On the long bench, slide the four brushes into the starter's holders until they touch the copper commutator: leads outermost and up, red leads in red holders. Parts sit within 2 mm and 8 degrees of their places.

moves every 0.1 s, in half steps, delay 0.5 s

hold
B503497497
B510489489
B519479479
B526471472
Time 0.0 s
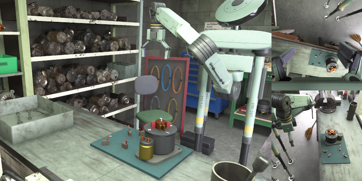C515 R528535564500600500590500455120e570516496

B527470471
B523475475
B514485485
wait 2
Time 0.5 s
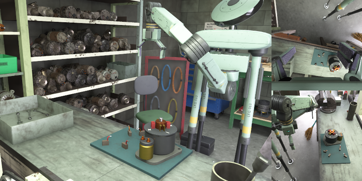C515 R520535567500600500588500452120e562516497

hold
hold
hold
hold
R501514492500502500460
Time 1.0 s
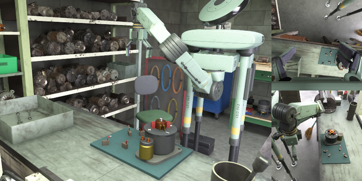C515 R507535571500600500585500447120e542516500

R500530480500504500460
R499552464500508500460
R501572448500512500460
R500592432500516500460
R501602420500518500460e525576420
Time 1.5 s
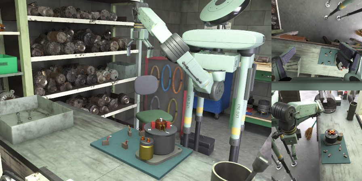C515 R507536571500600500584500446119e542517499

R500608412500520500460e552562416
R501610404500522498460e578540419
R501608398500524498460e587534426
R501602398500524500466e586538435
R501596396500524500500e583540445
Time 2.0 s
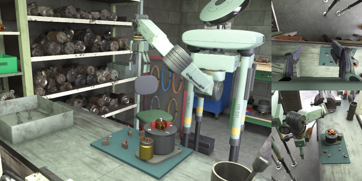C515 R507553558500600500579500438084e543528487

R501582400498522500500e580528457
R501572404498522500500e570534464
R502562410500522500500
R501552420500518500500
R500540432498516502500
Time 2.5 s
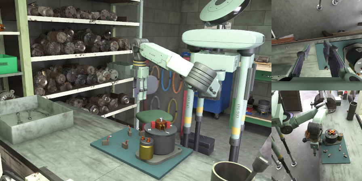C515 R507581532500600501564500423038e562541467

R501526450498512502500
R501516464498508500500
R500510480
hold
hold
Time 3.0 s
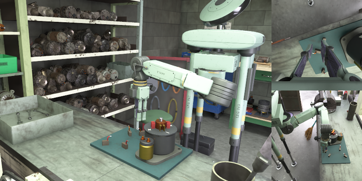C515 R508598509500600501549501413027e579552458

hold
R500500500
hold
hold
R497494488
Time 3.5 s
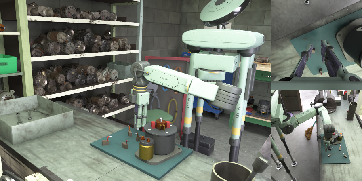C515 R508602502500600500545500411027e584556456

R495490471500498500500e514478501
R490492453502496500500e526464502
R489498445500496500500
R489506445500496500500
R490510453500496500500
R495510471500496500500
R497506490
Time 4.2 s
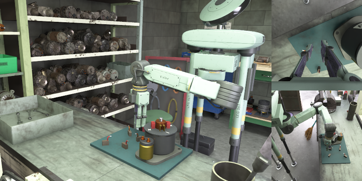C515 R506600497500600500546500411027e586552456

R498504498
hold
hold
hold
R500520500500498500500
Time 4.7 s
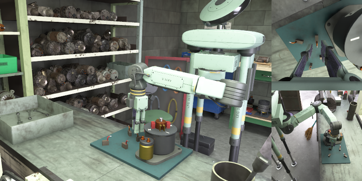C515 R505602487500600500549500413027e588553456

R500542500500496500500
R500550500
R500546500500498502473
R500530500
R500514500
hold
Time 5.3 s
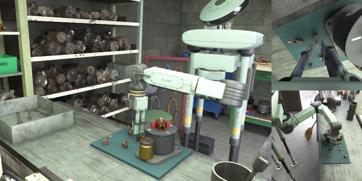C515 R504604487500600500549500413027e588553456

R500502500
hold
hold
R500480500
R500454500
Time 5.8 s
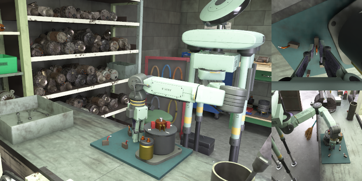C515 R504613487499600500551500414012e589558455

R502420496500496498500
R505392490500492498500
R516378473500478500500
R530378453500462500500
R542390432500446500500
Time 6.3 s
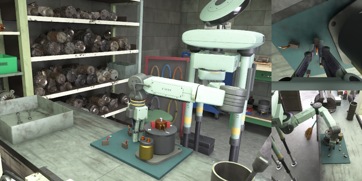C515 R504612487499600500551500414011e589557455

R550412418500434498500
R554448409500428498500
R557478405500424500500
R557496407500426500500
R550504418500434500500
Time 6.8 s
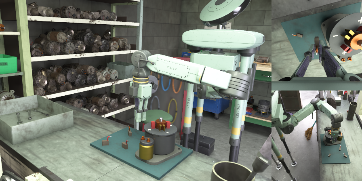C515 R509582480499600500567501426011e596541458

R540522433498448498500
R529542450498462498500
R514556473498478500500
R507558491
R502544498
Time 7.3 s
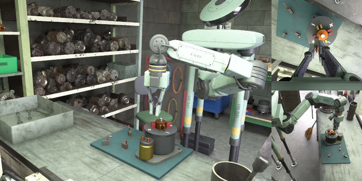C515 R522572459499600501597501476011e609537460

R500522500
R498508500
R500502500
hold
hold
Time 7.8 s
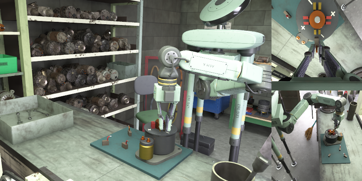C515 R529584448500600500600500506011e617541460

hold
R500502502
R502504504
R501506508
R501502510
R501500510
R499500510
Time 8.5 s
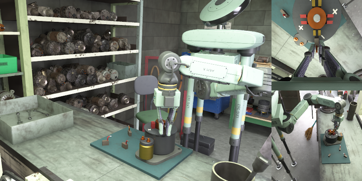C515 R529586448500600500600500506011e617542460

R499500510
R499500508
hold
R500500502
hold
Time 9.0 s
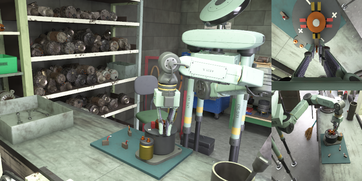C515 R529587450500600500600500506011e617542460

hold
hold
R500500500500500500510
R500500500500500500508
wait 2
R501500494
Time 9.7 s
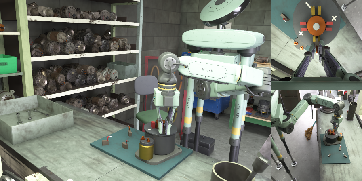C515 R529587452500600500600500506011e617542460

R502500482500498500500
R502500474
R502500474
R498500482
R493500491
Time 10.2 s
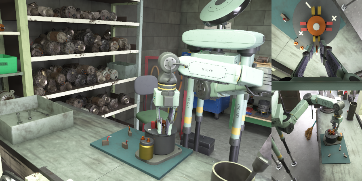C515 R529587451500600500600500506019e617542460

R492500503
R495500512
R497500516
R499500514
R499500508
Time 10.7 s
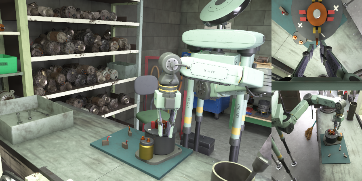C515 R528587446500600500600500507019e616543459

hold
R500498502
hold
hold
hold
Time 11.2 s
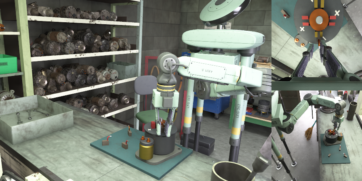C515 R527587449500600500600500507019e616542459

R500500496
R501496492
R505482492
R509464495502498500508
R506446499500496500500
R496442504500494500500e489462513
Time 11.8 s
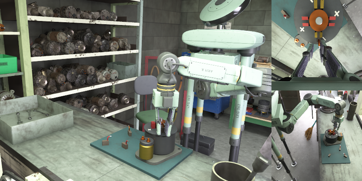C515 R528587449500600500600500507019e616542459

R479456514500482500500e475460512
R462476523500466500500e463470507
R445494533500448498500
R432502540500436500500
R419514549500426500500e428500496
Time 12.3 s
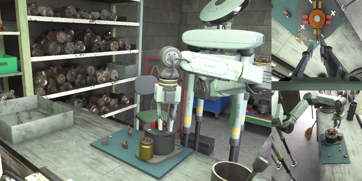C515 R529580447499600500600500508024e616539461

R411528554500418500500e420508495
R407552556500412500500e414526492
R404566560500410502500e412530496
R406574558500414502500
R409576554500414502500e413530506
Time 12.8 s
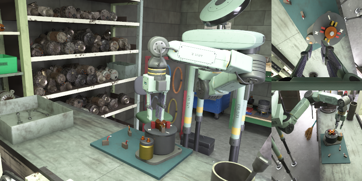C515 R518574454500600500591500542027e606531463

R417568549500422502500e419538507
R430558542500432502500e431534510
R447542533500448502500
R462530523500464502500
R479518512500480502500
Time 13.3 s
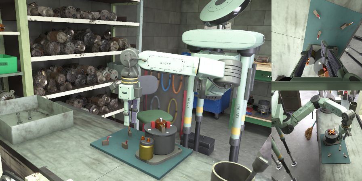C515 R494587469500600500536499593027e583536462

R492510503500492500500
hold
hold
hold
hold
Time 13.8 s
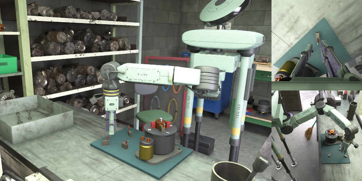C515 R476601479500600500480500598027e565543465

R500522500
R502542502500498500500
R502552500
R500546500500498502473
R500530500
R500514500
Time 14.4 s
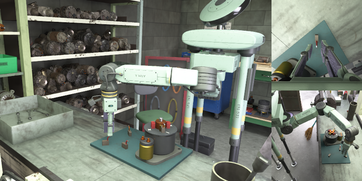C515 R476603479500600500479500598027e565544465

hold
hold
R500480500
R502454500
R510418499
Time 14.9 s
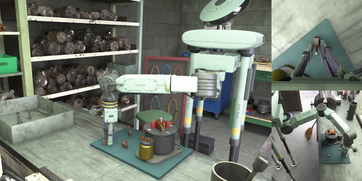C515 R476613480499600500478500597012e565548463

R524392496
R545374492500502498500
R565378488500504498500
R584390485500506498500
R600412483500508498500e582486483
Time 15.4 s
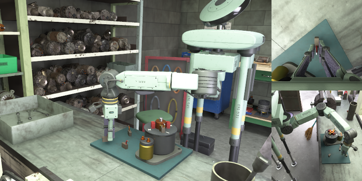C515 R476607480499600500478500597011e565546464

R612446482500508498500e593512474
R614482478500508498500
R620498479500508498500
R620500479502508498500
R616502480502508498500e616506508
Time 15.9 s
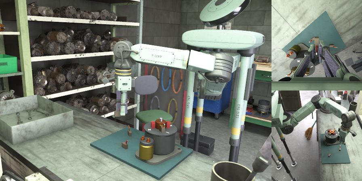C515 R492577477499600500481500598011e578532465

R608502482502506498500
R600502483500506498500
R586506486500506498500
R563524488
R545542490500504498500
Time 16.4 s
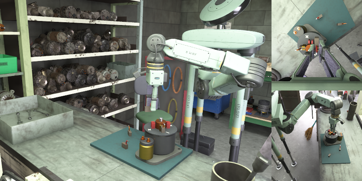C515 R522572472499600500488500599011e606535461

R527556494
R510558499
R502544500
R500524500
hold
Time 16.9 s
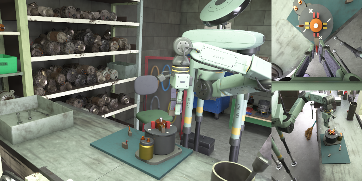C515 R545577468499600500493500600011e632541465

hold
hold
R498502500
R496504502502502500500
R492506501
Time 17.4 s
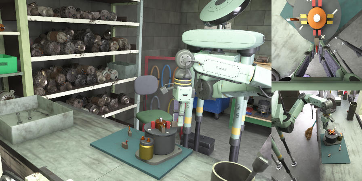C515 R546586468500600500493500600011e634545464

R490502499
R488500499
R488500499
R490500499
R492500499
hold
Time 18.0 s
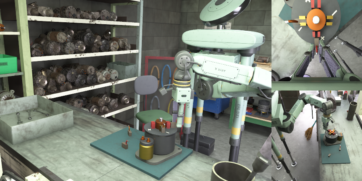C515 R545587468500600501494499600011e633546464

hold
hold
R500500500500500500510
R500500500500500500508
hold
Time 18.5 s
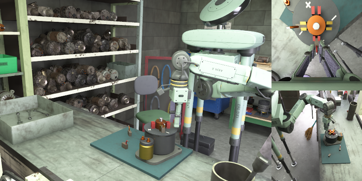C515 R542587468500600501494499600011e631545463

hold
R506500501
R518500502500498500500
R526500502
R526500502
R518500500
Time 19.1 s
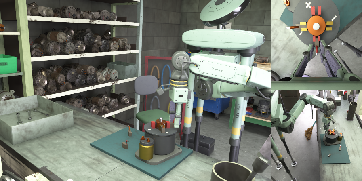C515 R542587468500600501494499600019e631545463

R509500493e511488509
R499500492e501478508
R488500495e491474505
R484500497e488478503
R486500499
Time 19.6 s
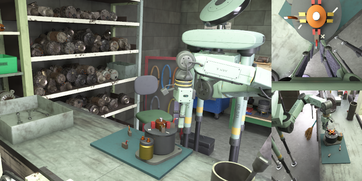C515 R548587468500600500493500600019e636546465

R490500499
hold
hold
hold
R504500500
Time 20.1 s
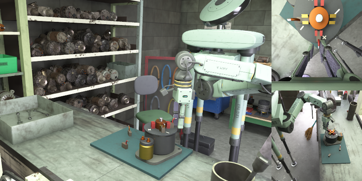C515 R546587467500600501493499600019e635541466

R506496501
R508482505
R505464510500498500508
R495446514500492500500
R484442517500482500500
R468456525500468500500
R455478536500454500500e454470496
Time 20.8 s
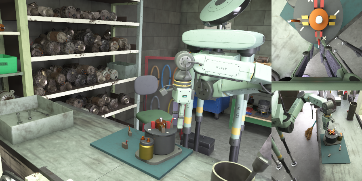C515 R546586467500600501493499600019e635541466

R442494545500442498500e437482486
R431502552500432500500e423492481
R422516559500422500500e412500478
R418530565500416500500e404512475
R416550567500414500500e398522477
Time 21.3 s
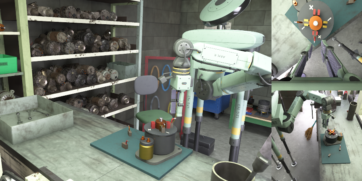C515 R543575471499600500480500598027e631533468

R416566567500414502500e396534479
R420574565500416502500e397544483
R422574561502420502500e406528496
R431566554502430502500e413528502
R440556547500438502500e423530503
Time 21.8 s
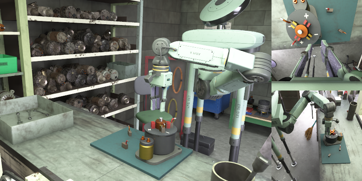C515 R524577485501600500426500568027e611531463

R455544536500452502500e441526505
R468530523500466502500
R485518513500482502500
R493508505500492500500
hold
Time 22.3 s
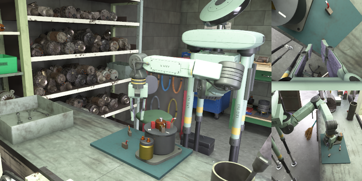C515 R502596503501600500400501497027e580541461

hold
hold
hold
R500522500
R498544500500498502500
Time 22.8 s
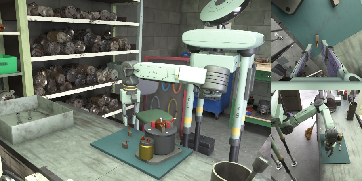C515 R496602507500600500403500475027e574542462

R498554500
R498546500500498500473
R500530502
R500514502
R500502500
hold
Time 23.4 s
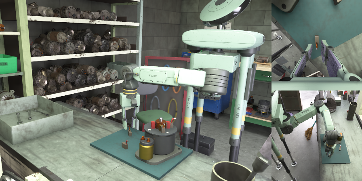C515 R496608507500600500403500474027e574544461

hold
hold
hold
R504480496
R511454493500502500500
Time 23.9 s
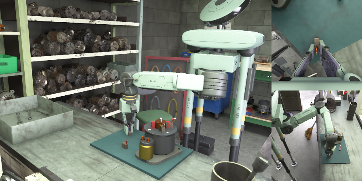C515 R496613507500600500404500474012e573546461

R530424479500506500500
R550406462500510500500e567470494
R569396448500514500500e587474492
R582402439500516498500
R588428438500516498500
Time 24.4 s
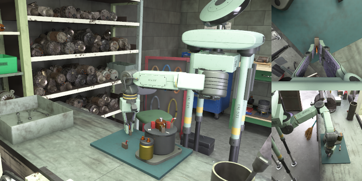C515 R496611507500600500404500474011e574546461

R584458439500516498500
R569488450500514498500
R552506460500510498500
R530516479
R511516491e510518495
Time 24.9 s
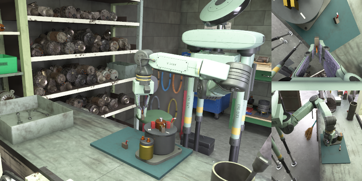C515 R515585494499600500401499486011e598538459

hold
R500504500
hold
hold
hold
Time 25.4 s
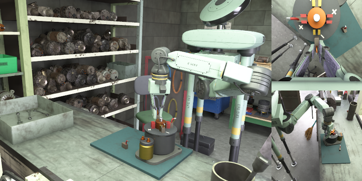C515 R526586485499600500400499493011e611542459

R500502498
R498506496
R499506492
R501502490
R501500490
R501500490
R501500490
R501500490
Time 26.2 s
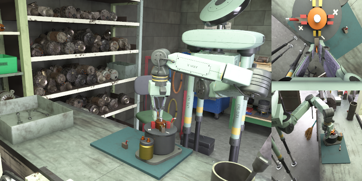C515 R526587485500600500400500493011e611544458

hold
hold
hold
R500500500500500500510
R500500500500500500508
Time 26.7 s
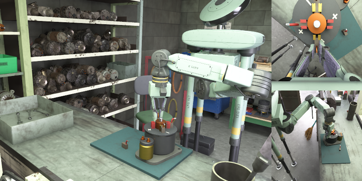C515 R526587482500600500400500493011e612544458

hold
hold
R499500506
R499500516
R498500524
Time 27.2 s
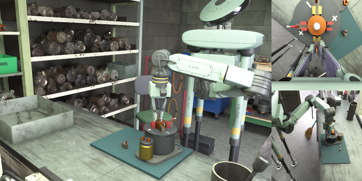C515 R526587482500600500400500493014e612544458

R498500526
R502500520
R507500511
R508500499
R505500488
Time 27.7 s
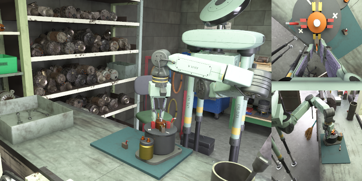C515 R526587484500600500400500493019e612544458

R503500484
R501500486
R501500490
hold
hold
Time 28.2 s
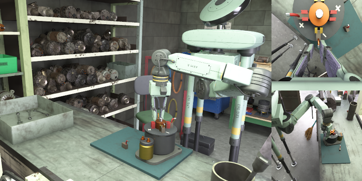C515 R527587487500600500400500493019e611543459

hold
R500500504
R499498508
R495482510
R490464505500500500508
R488446501500498500500
R488440497500494500500
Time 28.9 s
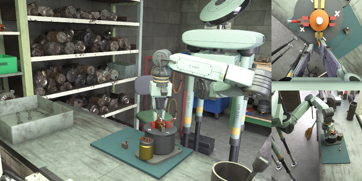C515 R527587484500600500400500493019e613543458

R475456488500484500500
R458480478500474500500e461482505
R437500468500464500500
R427516461500458500500
R419548459500454500500
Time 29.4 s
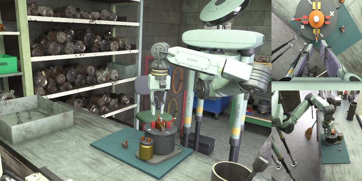C515 R525579485500600500400500492027e610539460

R419578459498454500500
R427596461498456500500
R437596466498462502500e451540490
R456582478500474502500
R475564488500484502500
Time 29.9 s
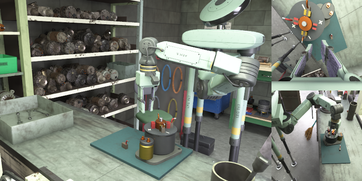C515 R512577478500600501407500464027e600534461

R490538495
R498518498
R498506500
R500502500
hold
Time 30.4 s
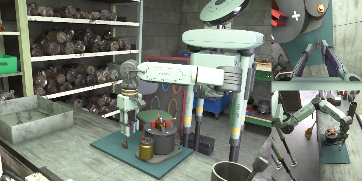C515 R495600470501600501424501436027e585542459

hold
R500500500
hold
R500504500
R500522500
R500542500
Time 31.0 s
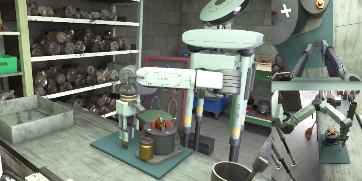C515 R495602470500600500424500435027e585543459

R498550502
R498546502500498500473
R500530500
R500514500
hold
R500500500
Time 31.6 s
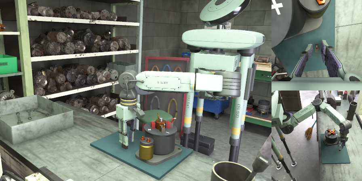C515 R495609470500600500424500435027e584547458

hold
hold
R502480500500508500500
R504454498500520500500
R508422497500534502500
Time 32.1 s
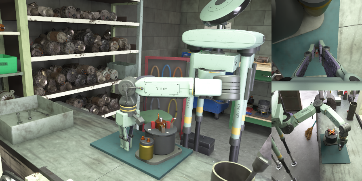C515 R495613470500600500424500434011e584548457

R510404497500546500500
R514396495500562500500
R514404495500572500500e505480507
R518432496500582500500e506496501
R519460494498588498500e508508497
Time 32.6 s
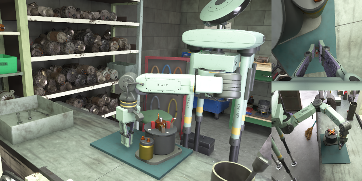C515 R495607469500600500419500442011e585546458

R521482492498594498500
R521496494500596500500
R521502494500596500500e519512494
R521502494500596500500e522498498
R521500494500590498500e518500498
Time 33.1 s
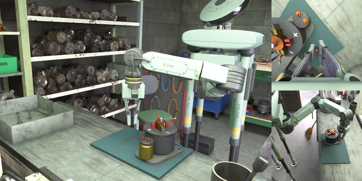C515 R500584468499600500400499509011e588541459

R519500494500584500500e516510495
R514502495500574500500e518494502
R514506495500562500500e514488503
R510510497500548500500
R508516499500536500500
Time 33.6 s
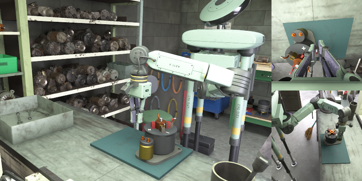C515 R506583466500600500441500581011e593543458

R504514498500518500500
R502508500500508500500
R500502500
hold
hold
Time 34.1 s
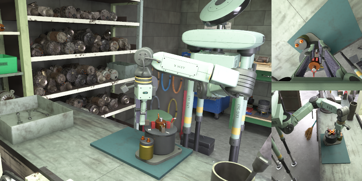C515 R509585465500600500487500599011e596543458

R502500500500498500500
R506504499500496500500
R508506499
R510504499
R510500501
R510500501
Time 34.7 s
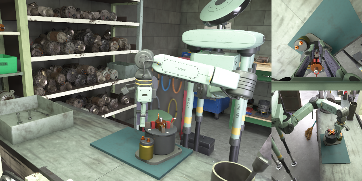C515 R509586465500600500493500600011e597545457

R510500501
R508500501
hold
R502500500
hold
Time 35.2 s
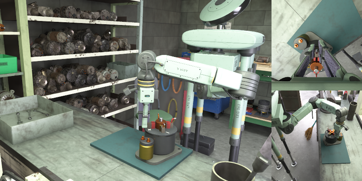C515 R511587465500600500491500600011e599545457

hold
hold
R500500500500500500510
R500500500500500500508
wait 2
R496500500
R484500499500502500500
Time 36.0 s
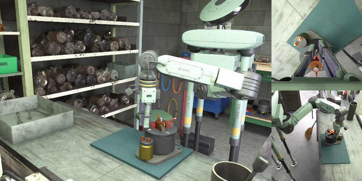C515 R513587465500600500491500600011e601545457

R474500498
R472500497
R478500496
R491500493500502500500
R501500492
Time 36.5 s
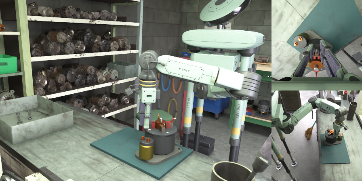C515 R512587465500600500491500600019e600545457

R512500495
R518500500
R516500501
R512500501
hold
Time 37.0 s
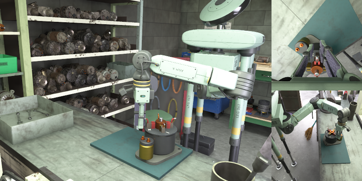C515 R507587464500600500493500600019e595545457

hold
hold
R500500500
R496498500500500498540
R492490503500500498540
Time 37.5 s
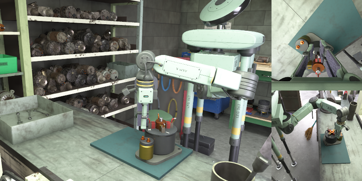C515 R510587464499600500493500600019e599545457

R489478509500500500540
R489456507500500500540
R488434501500500500540
R486416499500500500540
R484410501500500500534
R486418501
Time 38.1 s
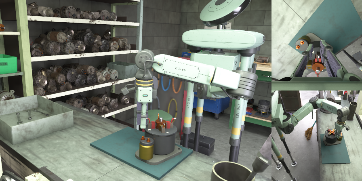C515 R509586464500600500493500600026e597545457

R488428499
R492450499
R494472499
R498486500
hold
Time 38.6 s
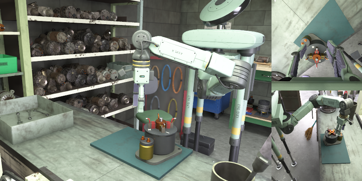C515 R505565465500600501493499600073e590534462

R500500500
hold
hold
hold
hold
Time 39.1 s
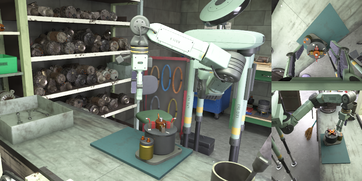C515 R504557465500600501493500600080e588530464

hold
hold
hold
hold
hold
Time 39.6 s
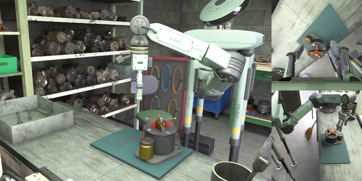C515 R504557465500600500493500600080e588530464

hold
hold
hold
hold
hold
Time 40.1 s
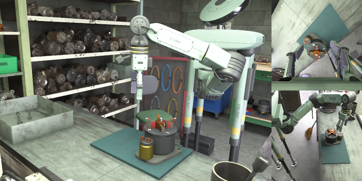C515 R504557465500600500493500600080e588530464

done
